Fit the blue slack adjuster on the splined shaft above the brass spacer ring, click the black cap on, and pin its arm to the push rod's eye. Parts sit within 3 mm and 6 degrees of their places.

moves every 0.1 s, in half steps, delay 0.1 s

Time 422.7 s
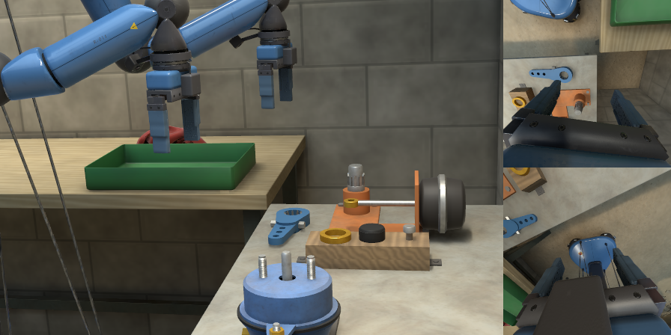C514 R466570576500600500459500409094e390536569 L512570675500600500541500591094e436535668

hold
B501499499
B505498496
B510496492
B515494489
R504502495 B520492485
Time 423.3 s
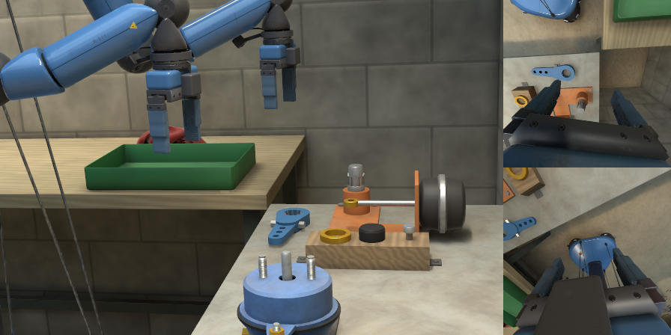C514 R467570571500600500457500410094e391536566 L516570669500600500543500590094e440535663

B524490482
B527488479
B529487477
L498498499 B531486475
B533485474
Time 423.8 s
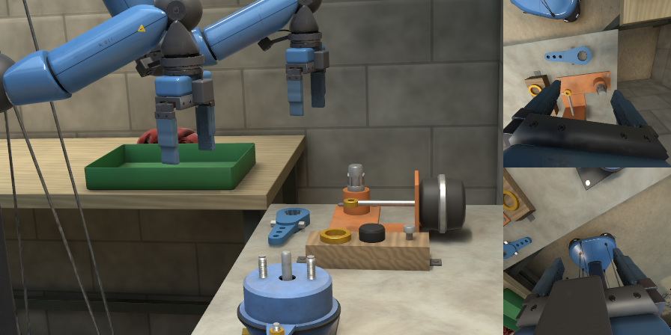C514 R474570549500600500449500414094e397536551 L530570643500600500550500586094e454535644

B534485473
B534485473
B534485473
B533486474
B531487476
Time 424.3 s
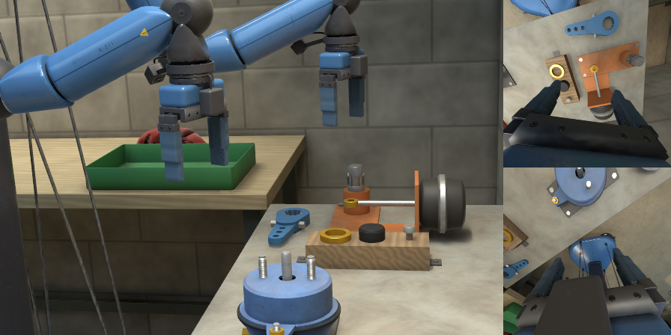C514 R479570522500600500441500420094e403536531 L545570609500600500559500581094e469535618

B528488478
B525489480
B522490482
B518492486
B513494490
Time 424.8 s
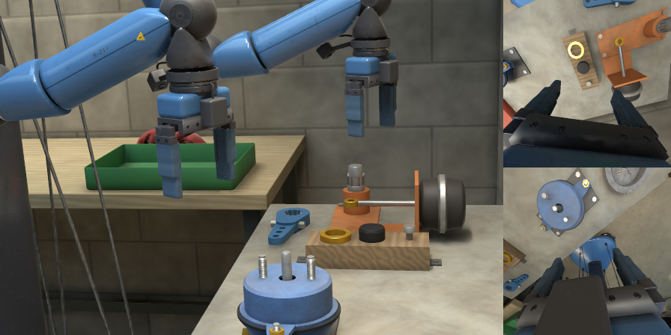C514 R480570502500600500435500424094e406536517 L553570584500600500565500576094e478535599

B508497493
B504499496
hold
hold
hold
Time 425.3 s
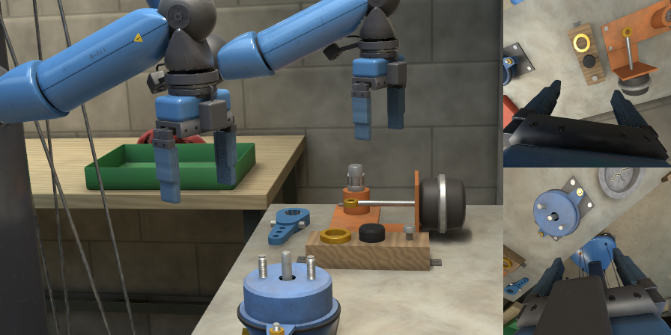C514 R480570499500600500434500425094e406536515 L554570580500600500566500575094e479535596

hold
hold
L489506502500498500480
L474516508500494500500
L452530516500486500500
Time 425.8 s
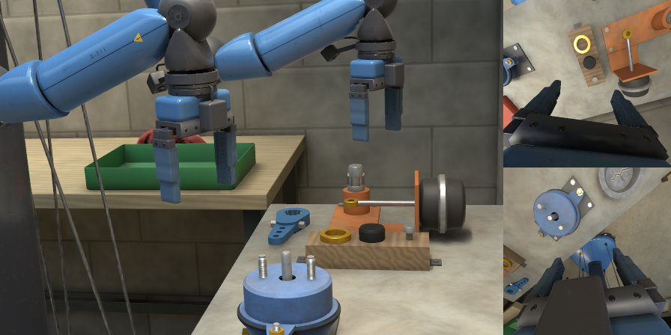C514 R481570499500600500434500425094e406536515 L551572581500600500564500576090e476536596

L434544520500478500500
L425558523500468500500
L429570521500462500500
L453586512500460500500
L481598505500462500500
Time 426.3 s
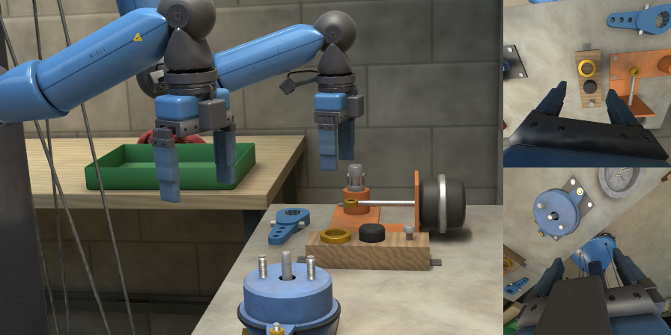C514 R480570499500600500434500425094e406536515 L534590586500600500538500592074e456541601

L495600504500468500500
L500590500500476500500
L500564500500486500500
L500536500
L500516500
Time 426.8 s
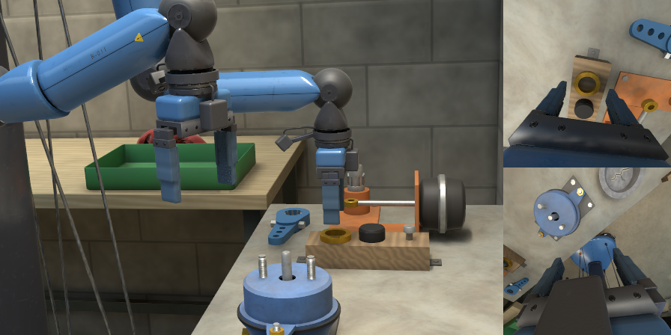C514 R481570499500600500434500425094e406536515 L534611587500600500520500598074e456541601

hold
hold
hold
hold
hold
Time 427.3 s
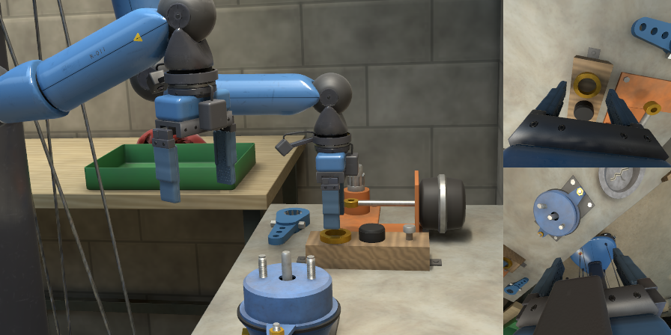C514 R481570499500600500434500425094e406536515 L534611587500600500520500598074e456541601

hold
hold
hold
L499498502
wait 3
L500508500
L501516498
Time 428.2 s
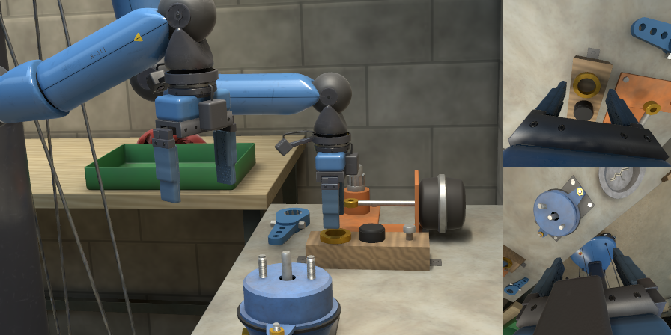C514 R480570499500600500434500425094e406536515 L533612587500600500520500598074e456541601

L501526498
L501530498
L500526500
L500520500
hold
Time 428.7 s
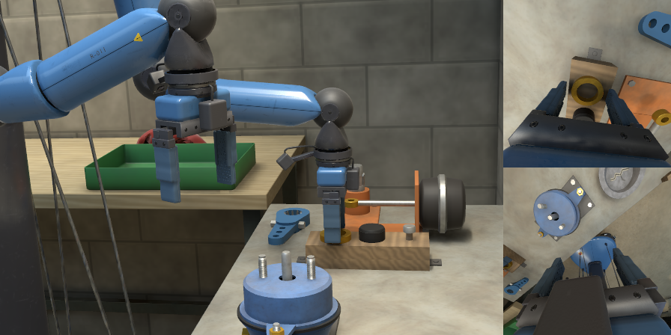C514 R481570499500600500434500425094e406536515 L534619587500600500520500598074e457541600

hold
L499500502500500500470
hold
L500500500
hold
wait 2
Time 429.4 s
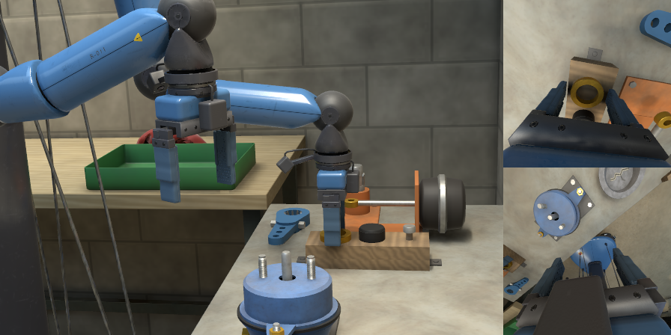C514 R480570499500600500434500425094e406536515 L534619587500600500520500598074e457541600

hold
hold
L500496500
L500486500
L499468502
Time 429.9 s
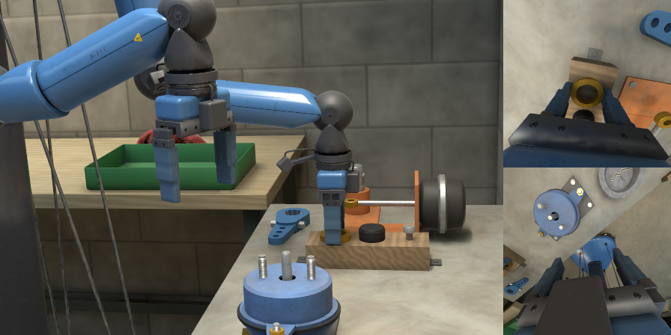C514 R481570499500600500434500425094e406536515 L534619587500600500520500598057e457541600

L501442506
L502418514
L508414539
L514426564
L520452586
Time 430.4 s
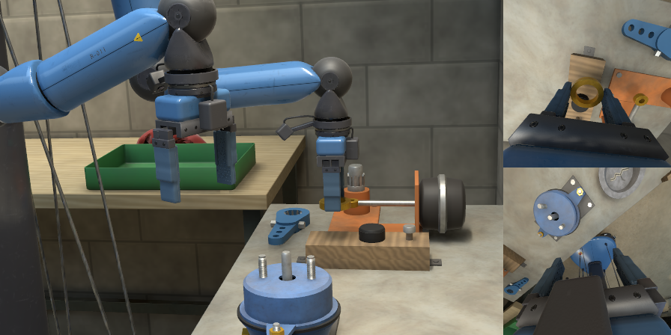C514 R480570499500600500434500425094e406536515 L535600593500600500520500598057e456541602

L525478602
L526494608
L523498608
L523500608
L523500608
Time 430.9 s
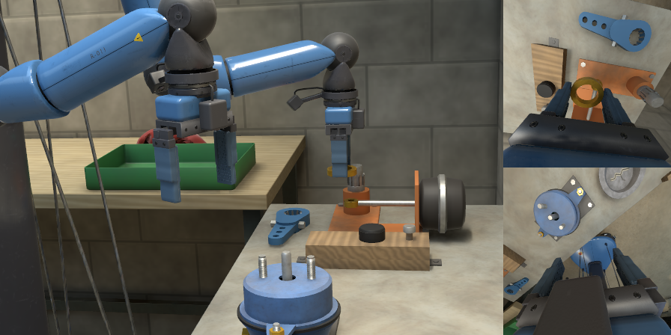C514 R481570499500600500434500425094e406536515 L542596621500600500520500598057e465540607

L525498609
L524500607
L522504600
L520506589
L514510561
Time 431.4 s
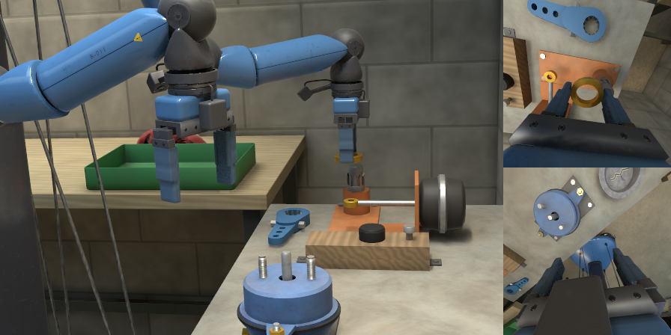C514 R481570499500600500434500425094e406536515 L548597650499600500520500598057e477535618

L507514533
L503508512
hold
hold
hold
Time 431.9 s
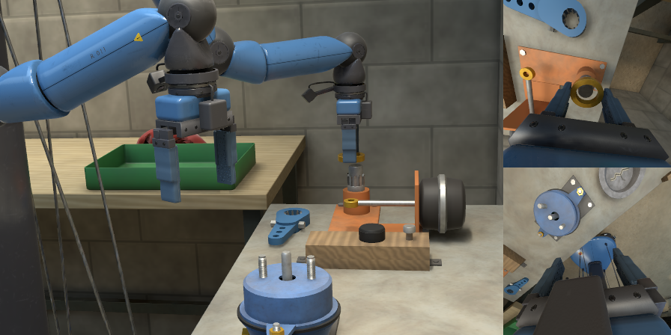C514 R480570499500600500434500425094e406536515 L550599656500600500520500598057e479534620

L500500500
hold
hold
hold
L507500498
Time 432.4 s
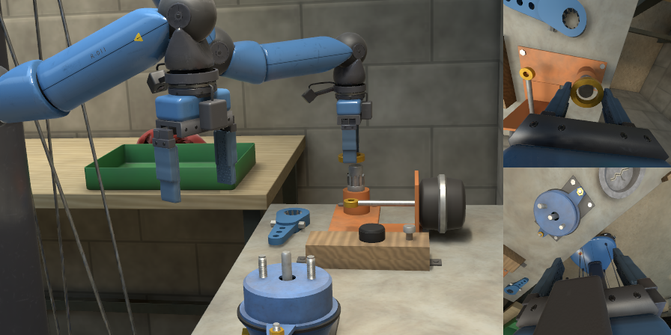C514 R481570499500600500434500425094e406536515 L550599656500600500520500598057e479534620

L514502495
L511508496
L501516498
L500522500
L499526502
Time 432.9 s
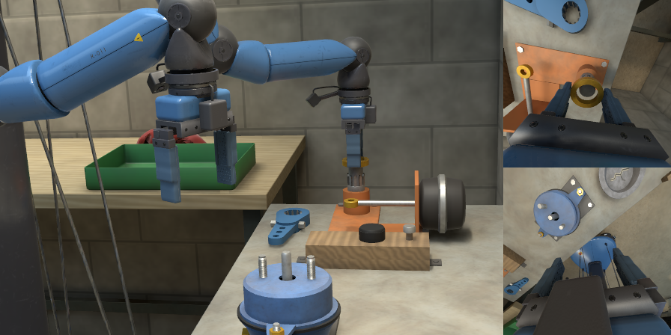C514 R481570499500600500434500425094e406536515 L552603655500600500520500598057e481533620

L500526500
L500526500
L500526500
L498526499
L498526499
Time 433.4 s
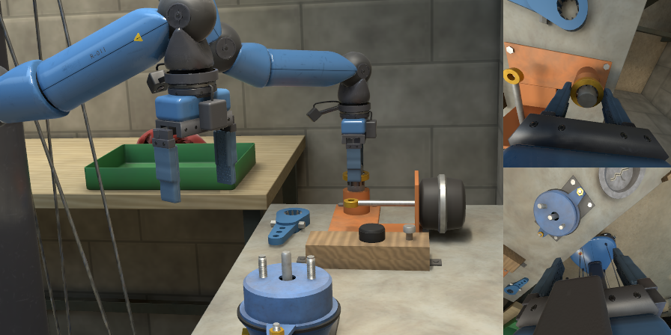C514 R481570499500600500434500425094e406536515 L552611655500600500520500598057e483532621

L500526500
L500520500
L499512502
hold
hold
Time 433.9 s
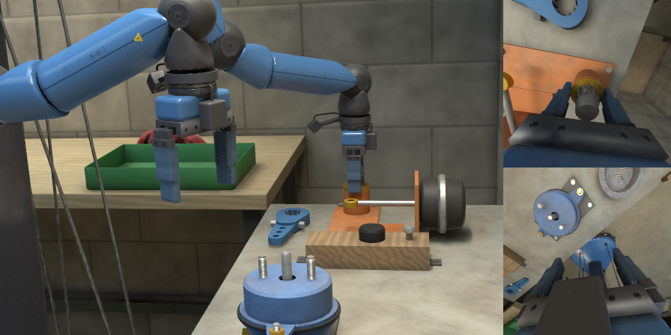C514 R480570499500600500434500425094e406536515 L552616656500600500520500598057e484531622

hold
L498502499498500499514
hold
L500502500500500500500
hold
hold
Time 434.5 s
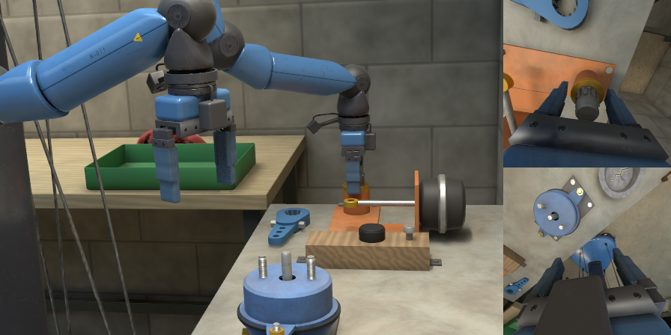C514 R480570499500600500434500425094e406536515 L552616656500600500520500598071e484531622

hold
L498492499
L498480499
L500458500
L500432500
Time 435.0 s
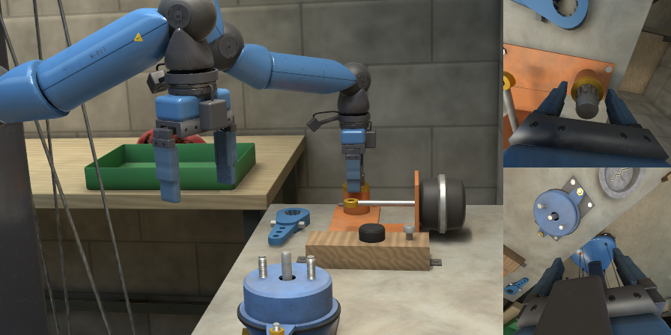C514 R480570499500600500434500425094e406536515 L552613655500600500520500598071e483532621

L494418498500502500517
L485412493500508500500
L465428483499522502500
L440456470499540502500
L422480461500558500500
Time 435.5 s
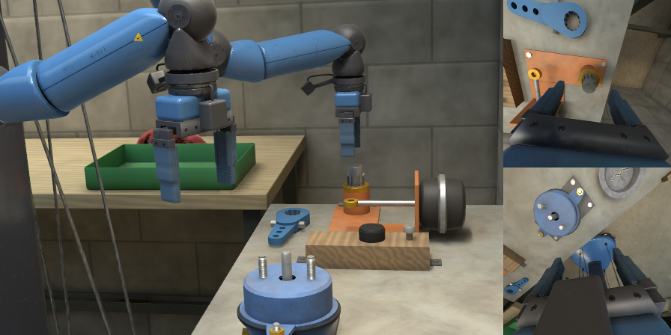C514 R481570499500600500434500425094e406536515 L547592653500600500532500595088e473537616

L418492460500570500500
L421500462499574502500
L425508463499576502500
L433518466500576500500
L437530470500576500500
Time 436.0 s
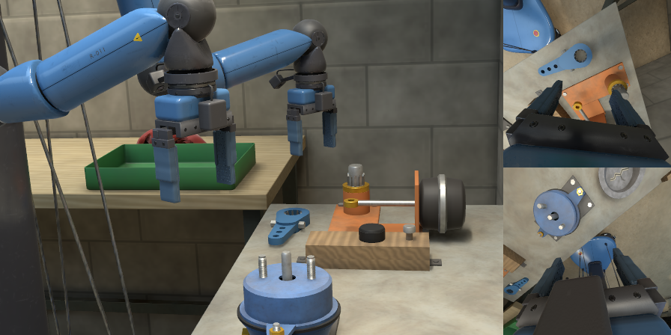C514 R480570499500600500434500425094e406536515 L525592643500600500584500554088e452542606

L447548474500574500500
L457568480500574500500
L473582487500572500500
L488590493500564500500
L495584496500546500500
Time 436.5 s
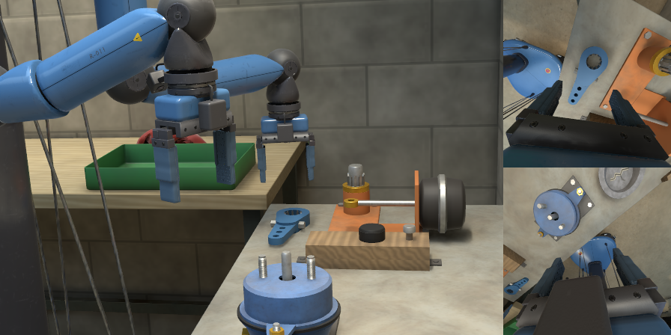C514 R480570499500600500434500425094e406536515 L514609637500600500599500486088e443542602

L500562500500524500500
L499538502
L499518502501502498500
L500506500
hold
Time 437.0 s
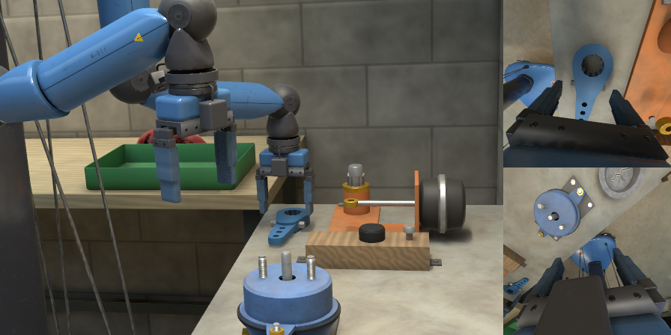C514 R481570499500600500434500425094e406536515 L513622637500600500595500470088e444542602

hold
hold
L501508498
L501518498
L501526498500498500500
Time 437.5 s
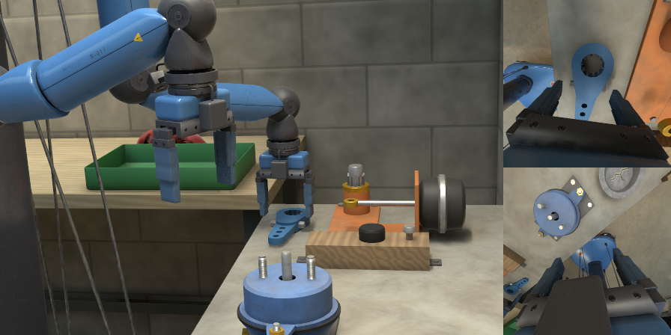C514 R480570499500600500434500425094e406536515 L513624637500600500595500470088e445542602

L500532500
L500528500500498500500
L500520500
L500510500
hold
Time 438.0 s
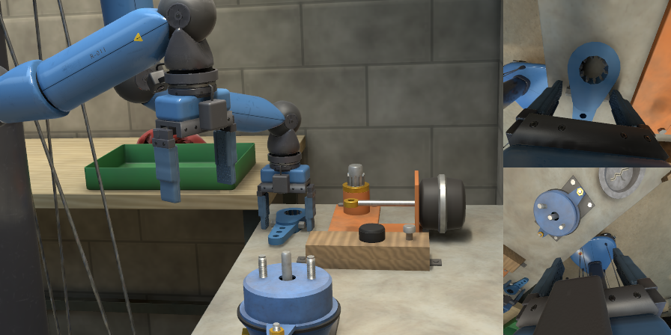C514 R481570499500600500434500425094e406536515 L514631637500600500596500471088e447542604

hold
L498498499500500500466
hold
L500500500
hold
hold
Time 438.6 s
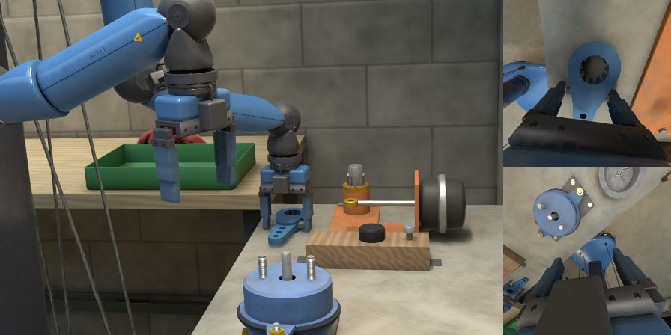C514 R480570499500600500434500425094e406536515 L514631636500600500596500471072e447542604

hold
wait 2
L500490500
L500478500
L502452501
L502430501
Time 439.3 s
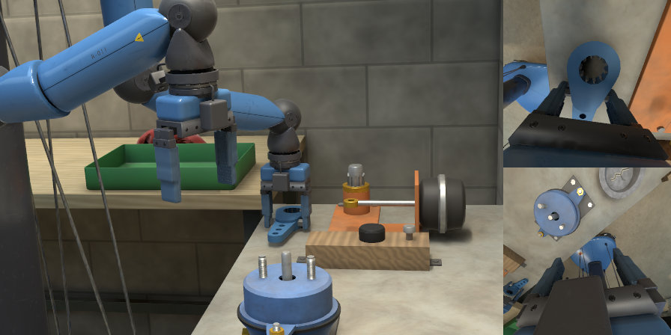C514 R481570499500600500434500425094e406536515 L514626637500600500596500471072e445542603

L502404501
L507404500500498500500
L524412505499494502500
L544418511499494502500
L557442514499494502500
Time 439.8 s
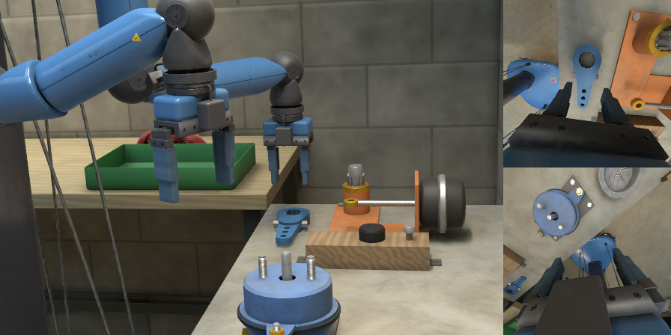C514 R480570499500600500434500425094e406536515 L519601638501600500597499474054e447542603

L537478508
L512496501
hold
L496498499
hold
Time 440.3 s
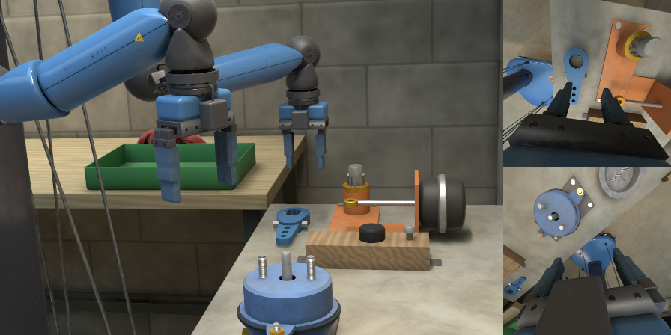C514 R480570499500600500434500425094e406536515 L524598639500600500597500476054e451542606

hold
hold
L491508498500500500534
L478520496500498500500
L462542491500496500500
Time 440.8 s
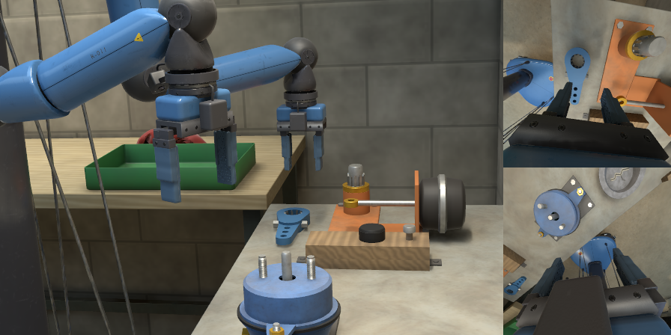C514 R481570499500600500434500425094e406536515 L522600638500600500597500476056e449542605

L454562490500494500500
L466578492500494500500
L485584496500494500500
L497564500
L502538501
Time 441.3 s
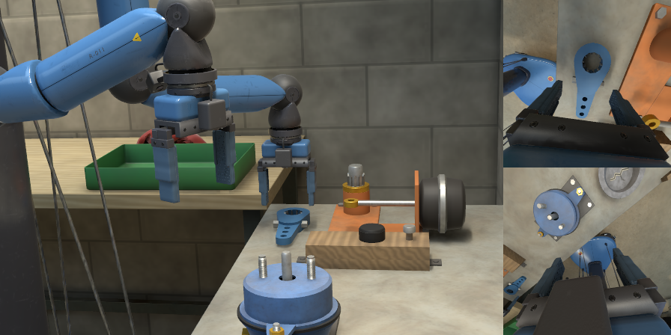C514 R480570499500600500434500425094e406536515 L515620637500600499598500481088e445542603

L500518500
hold
hold
hold
hold
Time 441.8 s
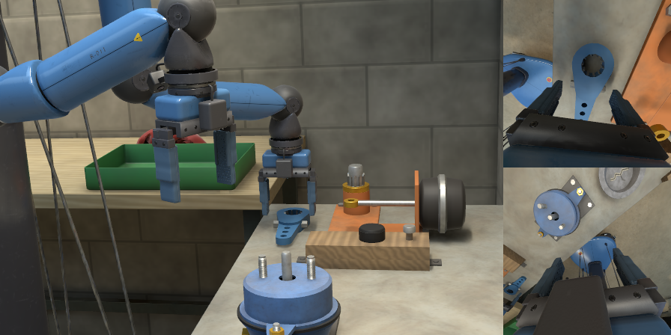C514 R480570499500600500434500425094e406536515 L514622637500600500598500481088e446542603

hold
hold
hold
L502506501
L503516500
L503526500501498498500
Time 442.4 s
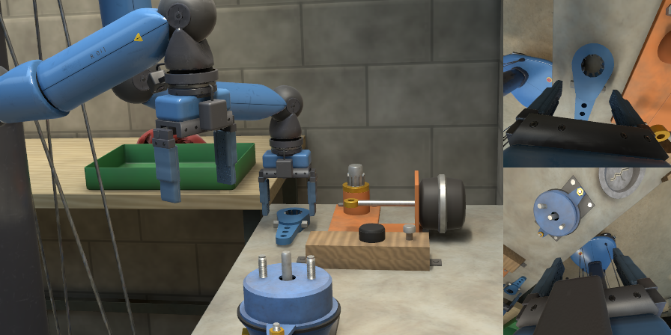C514 R480570499500600500434500425094e406536515 L515623637500600500598500481088e446542603

L502532501
L502528501
L500518500
L500508500
hold
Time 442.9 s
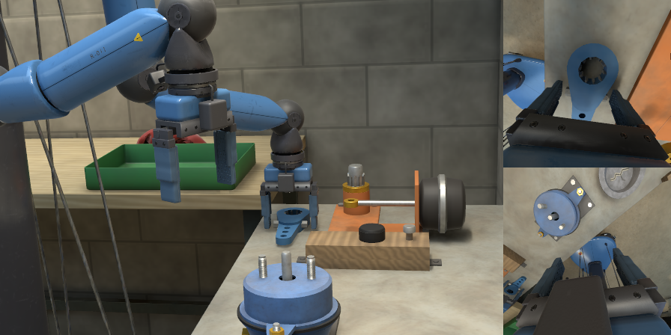C514 R481570499500600500434500425094e406536515 L515630637500600500598500482088e448542604

L498500499
L498500499502500501466
hold
hold
hold
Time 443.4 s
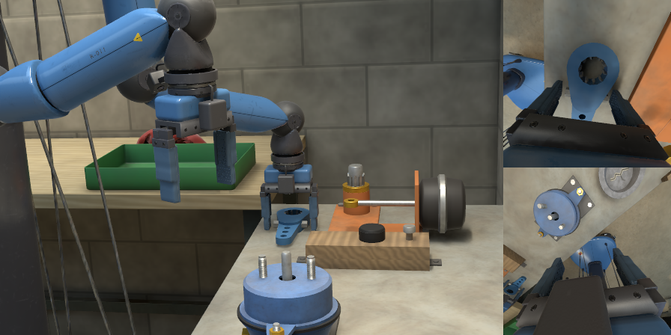C514 R480570499500600500434500425094e406536515 L515630637500600501598500482079e448542604

hold
hold
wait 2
L500490500
L500478500
L502454501
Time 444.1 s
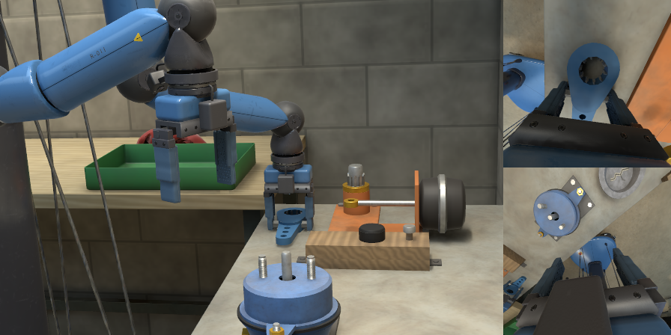C514 R481570499500600500434500425094e406536515 L515630637500600501598500482072e447542604

L502432501
L503406502
L507394500
L524396505
L543406510500502500500
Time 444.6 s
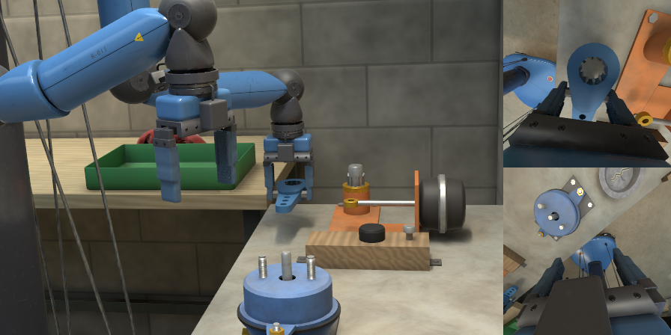C514 R481570499500600500434500425094e406536515 L516609637500600501598500482072e445542603

L566428515
L583452520
L593472523
L596486523
L582496517
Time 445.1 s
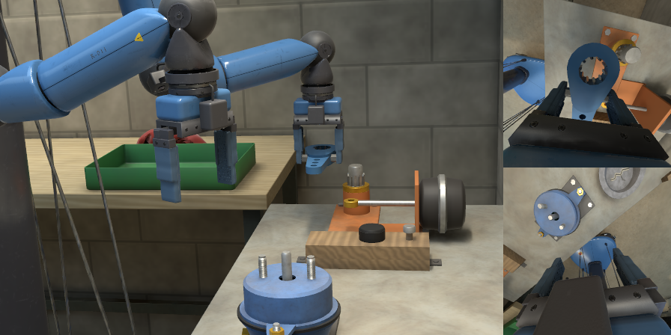C514 R481570499500600500434500425094e406536515 L537596642499600500598501481072e466539611

L565500514
L538502509
L516502505
L503500500
hold
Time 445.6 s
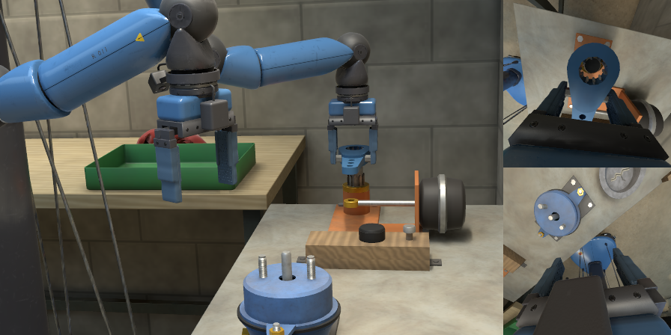C514 R481570499500600500434500425094e406536515 L550599645500600500598501481072e476536615

hold
hold
L499492502
hold
L500494500
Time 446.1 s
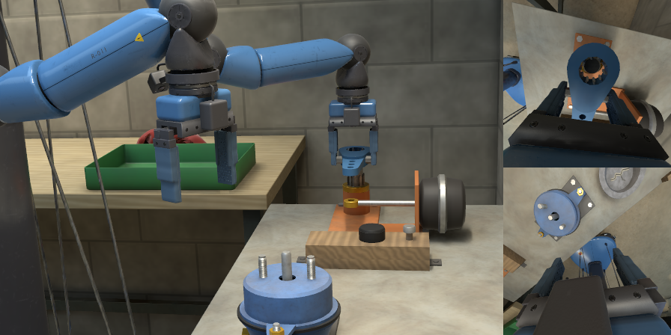C514 R481570499500600500434500425094e406536515 L550599645500600501598500481072e476536615

L498502499
L498510499
L498514499
L498516499
L498516499
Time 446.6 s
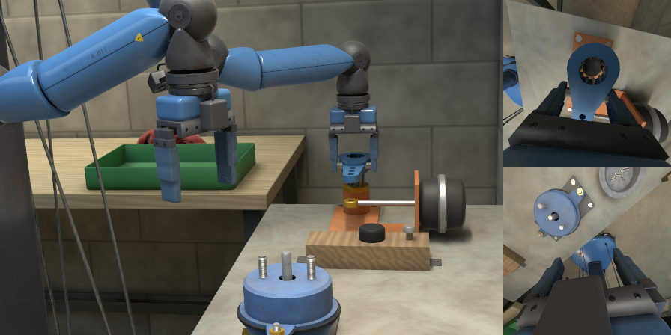C514 R481570499500600500434500425094e406536515 L550604645500600501598500481072e476535615

L497516500498502499500
L497514500
L498514499
L500516500
L500516500
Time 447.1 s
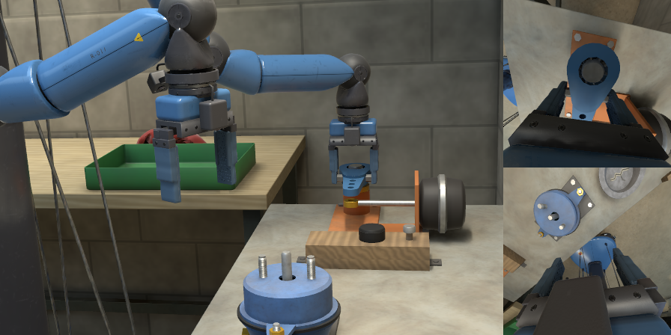C514 R481570499500600500434500425094e406536515 L550611645500600500598500480072e477535616

L500508500
L500500500
L500498500501500498500
hold
hold
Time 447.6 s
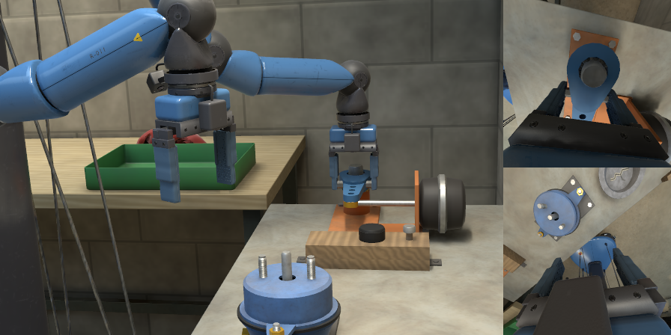C514 R480570499500600500434500425094e406536515 L550612645500600500598500481072e478535616

L500494500500500500500
hold
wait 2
L498492499
hold
hold
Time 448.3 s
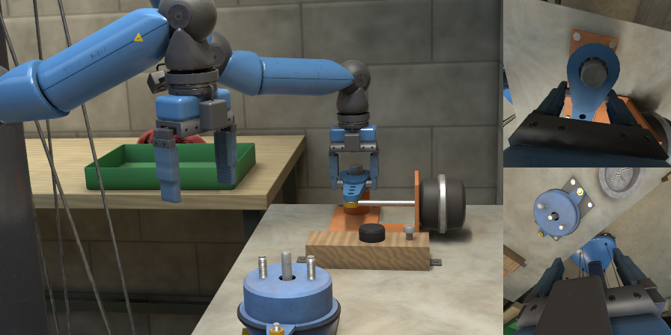C514 R481570499500600500434500425094e406536515 L550612644500600499598500481072e478535616

hold
L497492500500500500513
L497498500
L500498500
hold
hold
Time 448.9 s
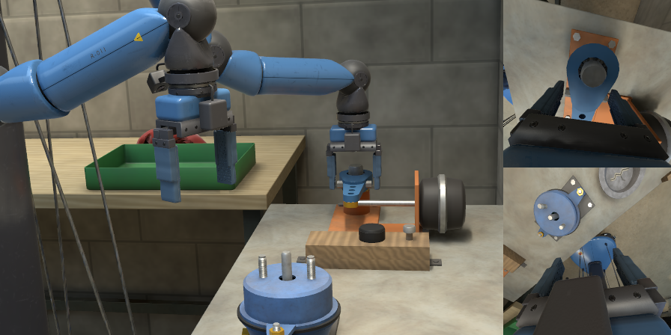C514 R480570499500600500434500425094e406536515 L550612645500600500598500481085e478535616

L498496499
L500486500501500498479
L499466494
L498444483500500500500
L499444459
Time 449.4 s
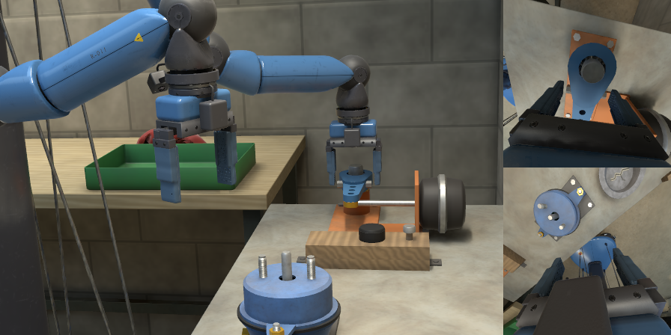C514 R481570499500600500434500425094e406536515 L550607644501600500598499481069e476536614

L499462432
L499482409
L502494398
L502500396
L500500397
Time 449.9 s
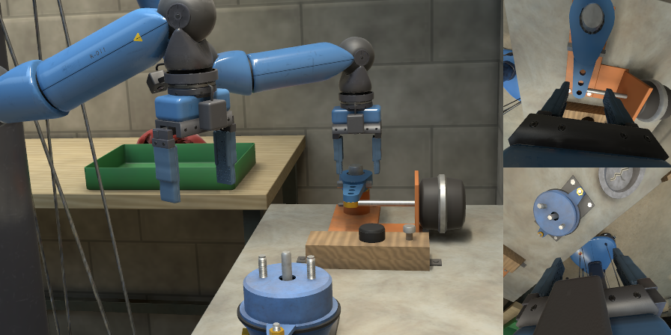C514 R480570499500600500434500425094e406536515 L550599621501600500598500481064e471538606

L499502396
L499504396
L501514400500500500500
L502530406
L502540428
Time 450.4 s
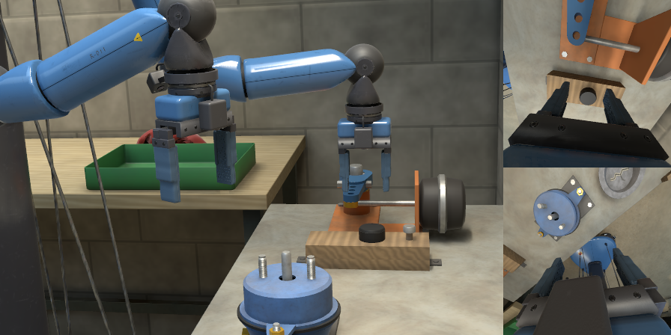C514 R480570499500600500434500425094e406536515 L550602593500600501598500481064e471538599

L500546460
L499538484
L500522497
hold
hold
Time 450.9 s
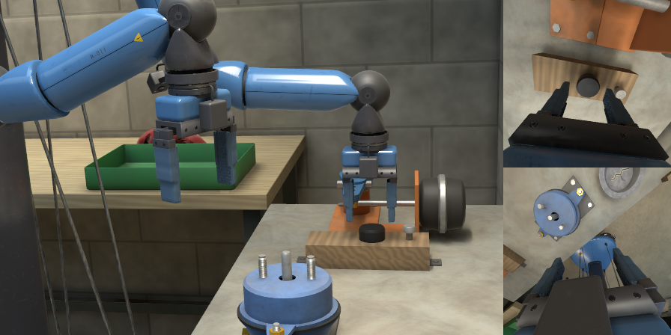C514 R481570499500600500434500425094e406536515 L550611585500600501598500481064e472538598

L500500500
hold
hold
hold
L502506501
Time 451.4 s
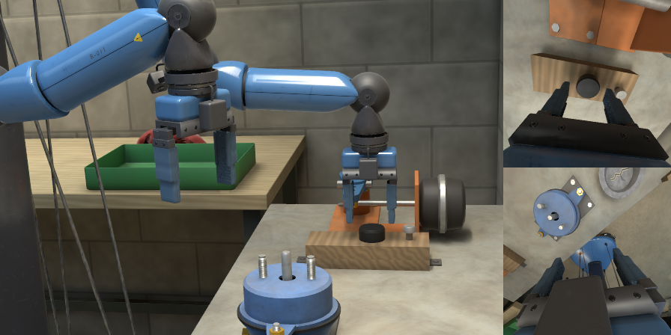C514 R480570499500600500434500425094e406536515 L550612585500600500598500481064e472538598

L503514500
L501522498
L501526498499500502500
L500524500
L500516500
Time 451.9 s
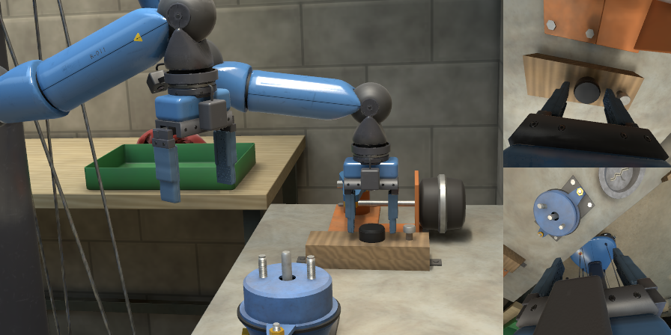C514 R480570499500600500434500425094e406536515 L550617584499600500598501481064e475537597

L500508500
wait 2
L500498500500500500468
hold
L500500500
hold
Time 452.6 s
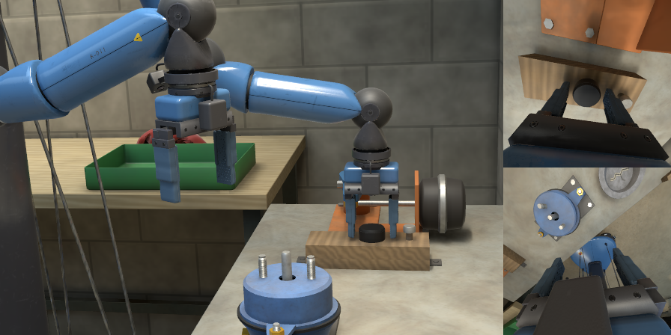C514 R480570499500600500434500425094e406536515 L551618584500600500598500481064e475537597

hold
hold
L499496502
L500486500
L500470500
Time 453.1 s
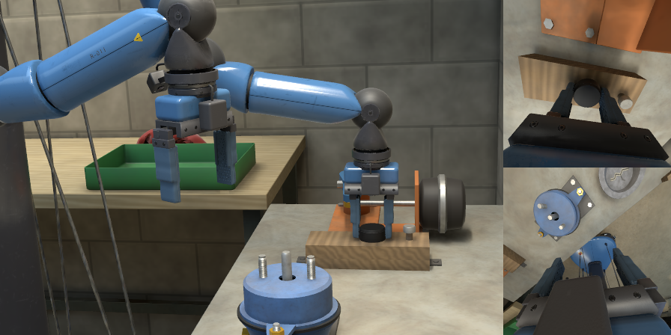C514 R481570499500600500434500425094e406536515 L550618585499600500598500481047e475537598

L499442504
L499420514
L500416540
L499426567
L499454590
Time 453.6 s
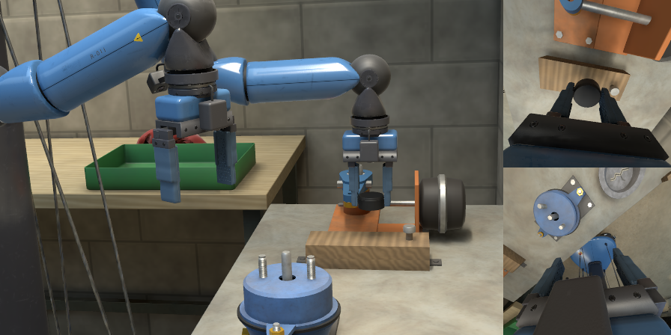C514 R480570499500600500434500425094e406536515 L551600591500600500598500481047e471538600

L501480604
L503494608
L502498610
L502500610
L502498610
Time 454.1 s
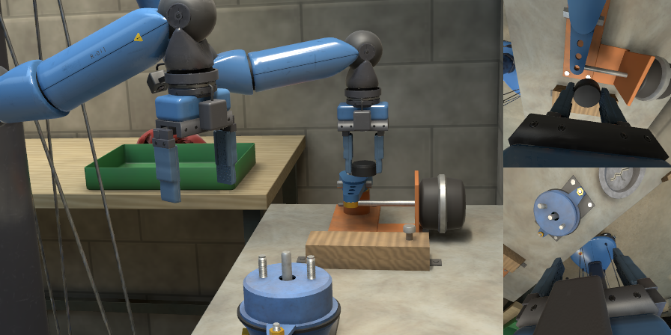C514 R481570499500600500434500425094e406536515 L551596620499600499598501481047e473537608

L502498610
L500500608
L502502602
L502506590
L501510561
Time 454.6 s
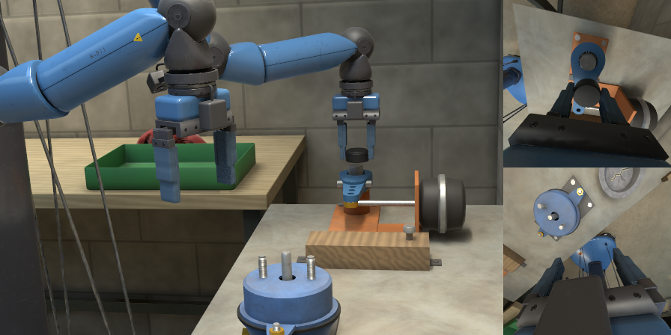C514 R480570499500600500434500425094e406536515 L552596649499600499598501481047e480533619

L500514530
L500508510
L499502502501500498500
L500498500
hold
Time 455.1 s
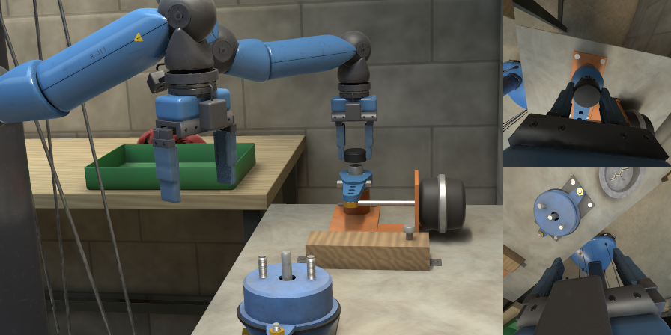C514 R480570499500600500434500425094e406536515 L552599656500600500598500481047e481533620

hold
hold
L500508500
L500516500
L500522500
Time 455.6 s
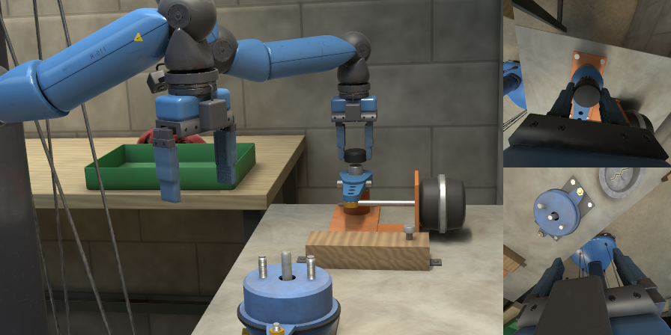C514 R481570499500600500434500425094e406536515 L552600656500600500598500481047e481533620

L500524500
L500520500
L500514500
L500512500
L500512500
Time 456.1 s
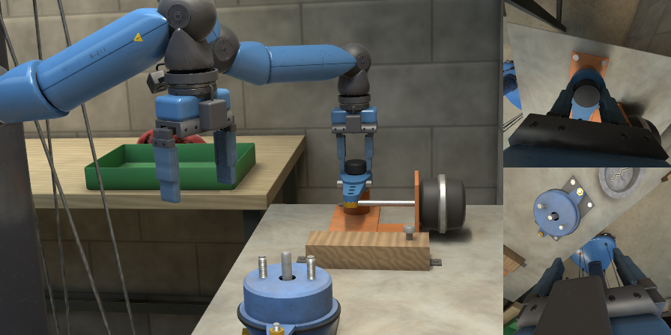C514 R480570499500600500434500425094e406536515 L552605656500600500598500481047e482532621

L500518500
L500522500
L500528500
L499532502
hold
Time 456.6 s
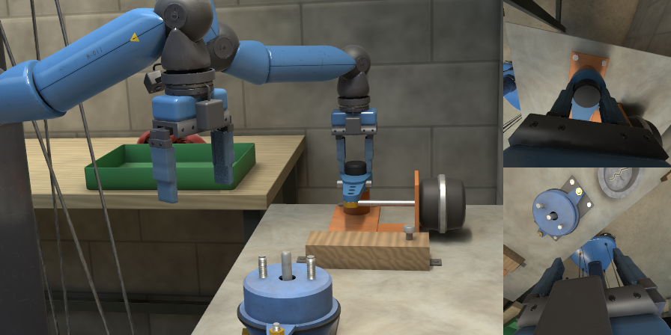C514 R480570499500600500434500425094e406536515 L552606656500600501598500481048e483532621

L500524500
hold
hold
L500510500
L500500500
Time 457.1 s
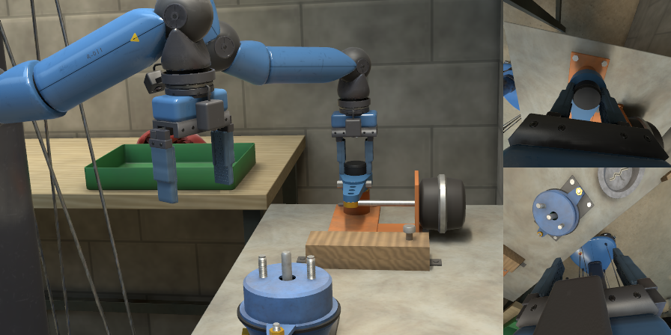C514 R480570499500600500434500425094e406536515 L552607656500600500598500481047e483532621

L500496500
L500494500
hold
hold
hold
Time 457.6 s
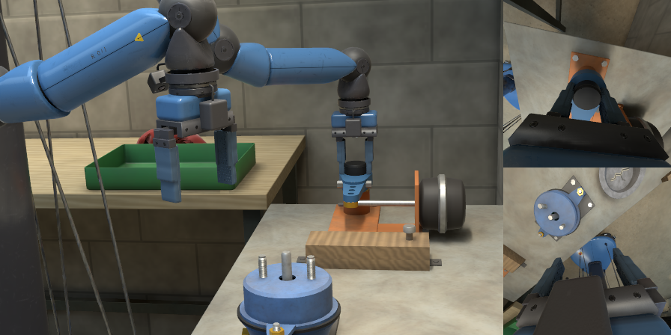C514 R481570499500600500434500425094e406536515 L552607656500600500598500481047e482532621

L500498500500500500500
hold
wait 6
L500498500500500500514
L500500500
hold
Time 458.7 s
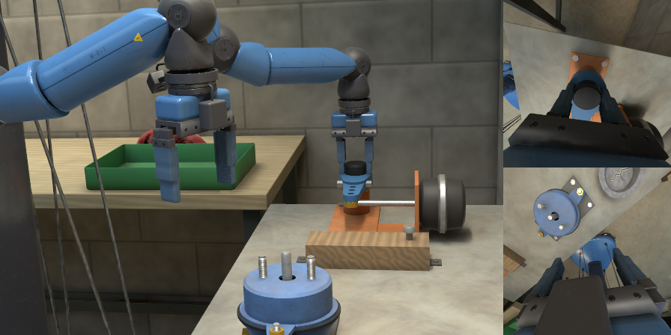C514 R480570499500600500434500425094e406536515 L552607656500600500598500481047e482532621

hold
hold
hold
hold
L498490499
L498474499
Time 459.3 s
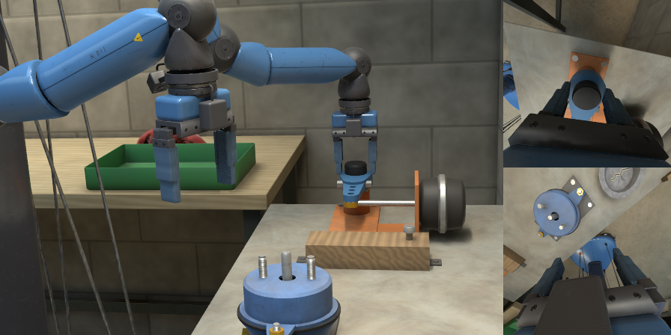C514 R481570499500600500434500425094e406536515 L552607656500600500598500481061e482532621

L500454497
L502436491499500502479
L506438469
L510454440
L516474417
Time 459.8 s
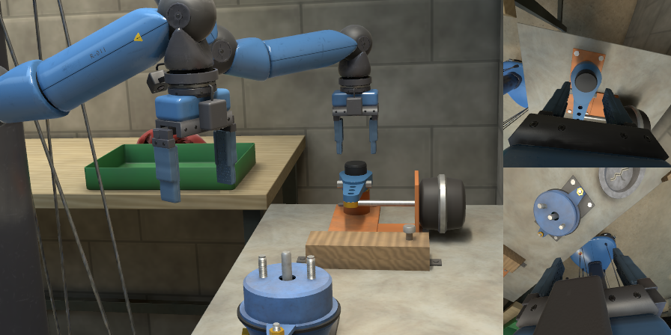C514 R480570499500600500434500425094e406536515 L553593651500600500598500481061e480534617

L520490402
L519498396
L520500397
L522500399
L522500396
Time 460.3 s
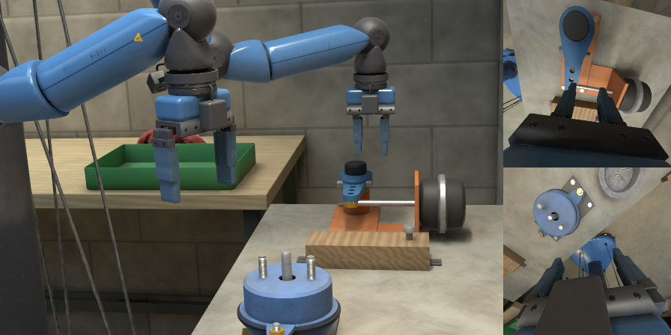C514 R481570499500600500434500425094e406536515 L559590623500600500598501481040e480535608

L522500396
L520500397
L519508399
L519520399
L517542415
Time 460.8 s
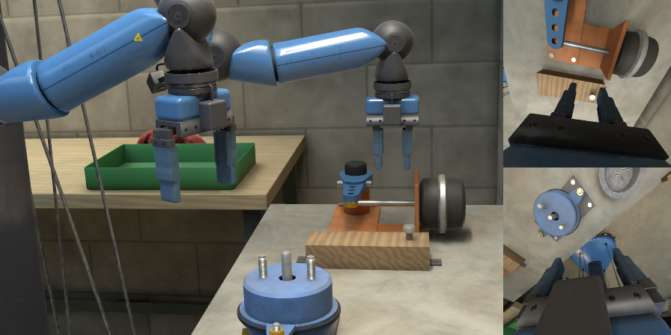C514 R480570499500600500434500425094e406536515 L564592594500600500598501481040e485533599

L513566434
L509570459
L503560482
L500540497
L500520500
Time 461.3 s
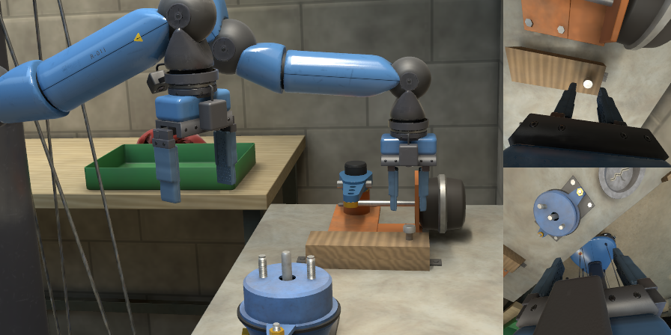C514 R481570499500600500434500425094e406536515 L566608581499600500598501481040e490529595

L500506500
hold
hold
L502502501
L502512501
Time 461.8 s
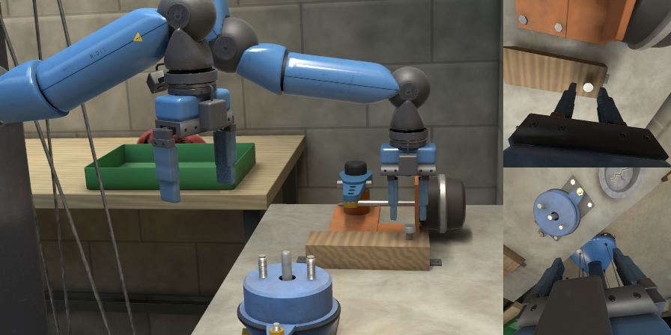C514 R480570499500600500434500425094e406536515 L566610581500600500598500481040e491529595

L502522501
L502524501
L500522500
L500512500
hold
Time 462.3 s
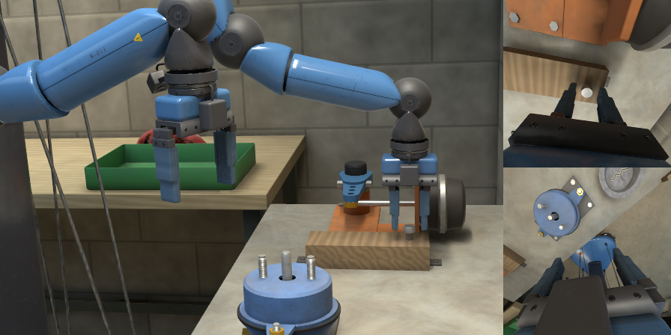C514 R481570499500600500434500425094e406536515 L567616581499600500598500481040e494527594

hold
L497500500500500500470
hold
L500500500
hold
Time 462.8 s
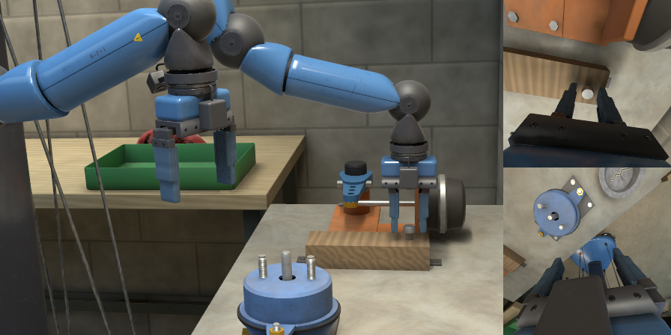C514 R480570499500600500434500425094e406536515 L567616581500600500598500481025e494527594

hold
hold
L500496500
L500486500
L500472500
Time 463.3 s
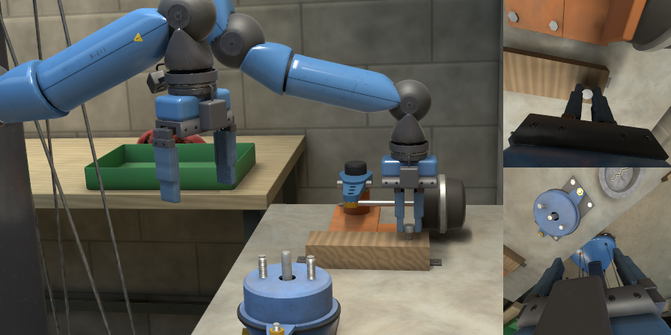C514 R481570499500600500434500425094e406536515 L567614581500600500598500481021e493528594

L500450500
L498432503
L489424522
L476428542
L460452565
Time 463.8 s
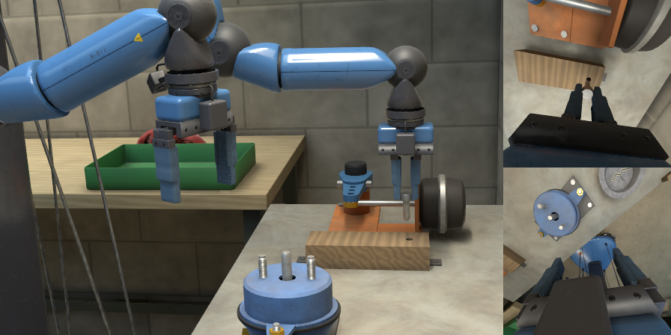C514 R481570499500600500434500425094e406536515 L564597586500600500598500481021e485532597

L450480585
L446494594
L444498596
L448500588
L453502578
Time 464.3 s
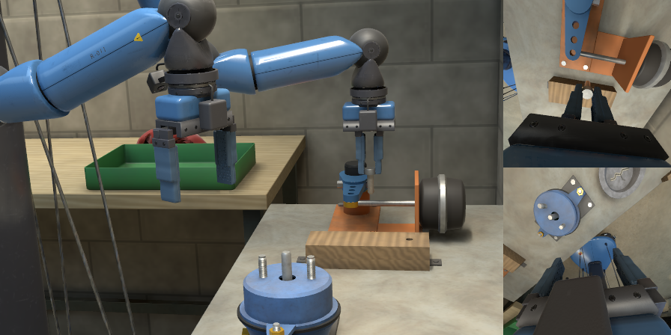C514 R480570499500600500434500425094e406536515 L550594610500600499598500481021e471538605

L466500557
L481500535
L492500517
hold
hold
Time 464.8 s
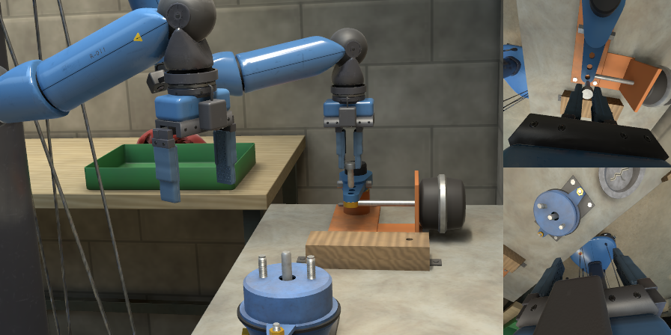C514 R480570499500600500434500425094e406536515 L545594620500600500598500481021e467539606

hold
hold
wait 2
L500504507
L500508513500500503500
L501512508
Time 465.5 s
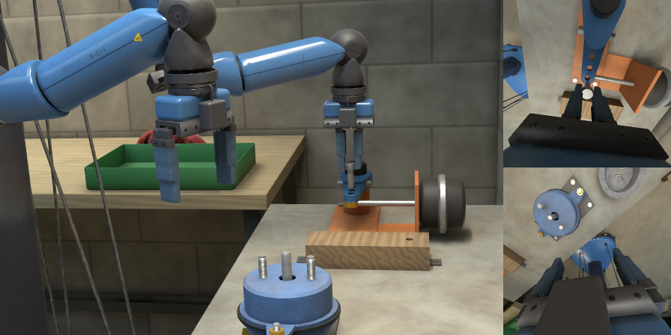C514 R480570499500600500434500425094e406536515 L545595621499600500598501481021e467539607

L502516504
L499520502
L498522499
L498526499
L500526500
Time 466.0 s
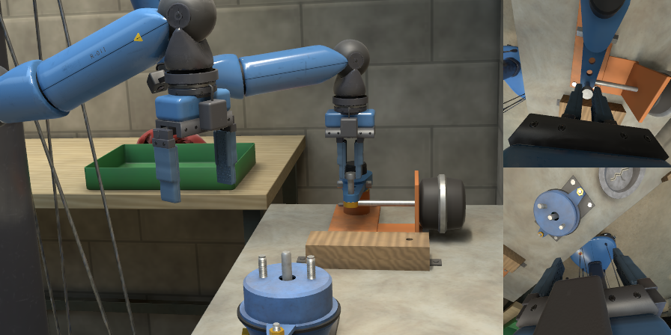C514 R480570499500600500434500425094e406536515 L546602621498600500598502481021e468539607

L500526500
L500524500
L500520500
L500514500
hold
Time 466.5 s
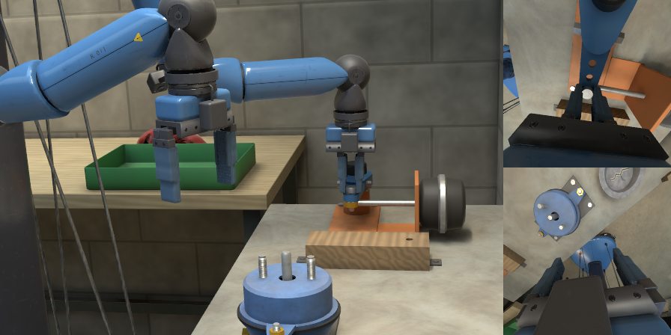C514 R481570499500600500434500425094e406536515 L546608621498600500598502481021e469539607

hold
L499500502500500500514
hold
L500500500
hold
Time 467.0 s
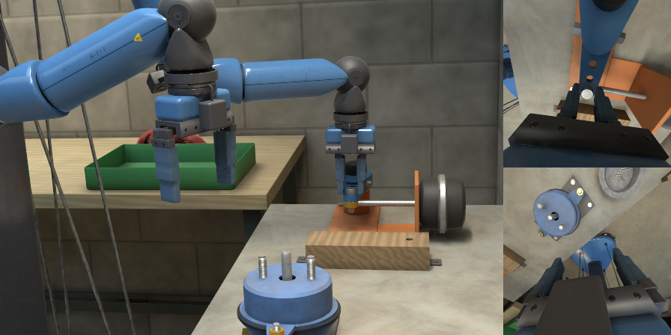C514 R480570499500600500434500425094e406536515 L546608621498600500598502481035e469539607

L500498500
L500490500
L500478500500500500540
L497460500500500500540
L492444501498500499540
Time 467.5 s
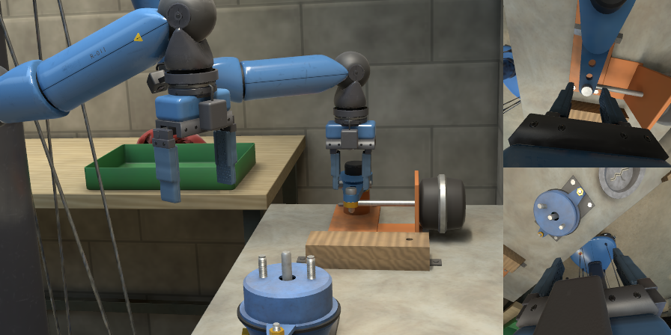C514 R481570499500600500434500425094e406536515 L546603621498600500598502481063e468539607

L474436505500500497531
L456436509
L446450509
L446466509
L460480507
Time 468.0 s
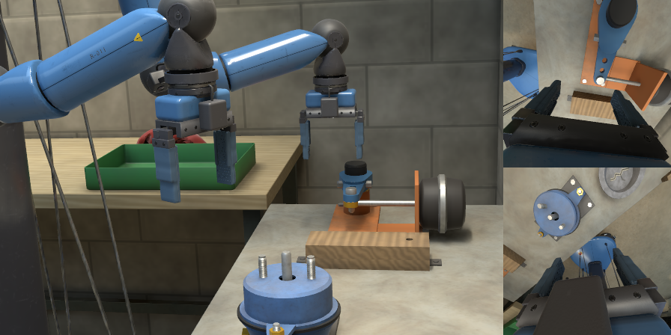C514 R480570499500600500434500425094e406536515 L534588623500600500598500481094e457541605

L476488505
L490494503
hold
hold
hold
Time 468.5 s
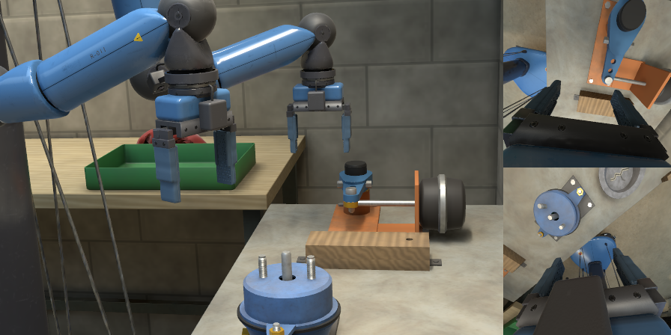C514 R481570499500600500434500425094e406536515 L531587624500600500598500481094e455541605

hold
hold
hold
hold
hold
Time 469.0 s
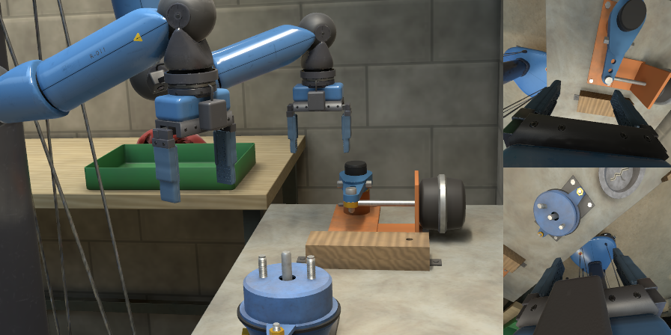C514 R480570499500600500434500425094e406536515 L531587624500600500598500481094e455541605

hold
hold
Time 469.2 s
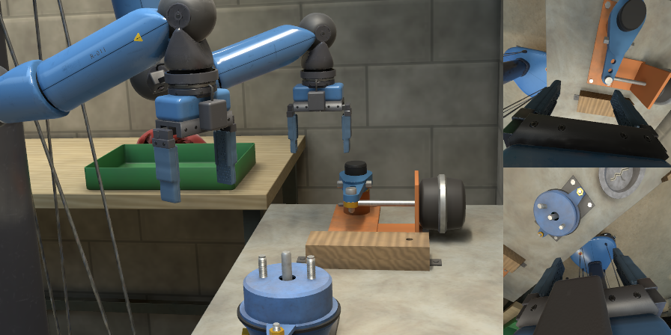C514 R480570499500600500434500425094e406536515 L531587624500600500598500481094e455541605

hold
hold
hold
hold
hold
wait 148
done
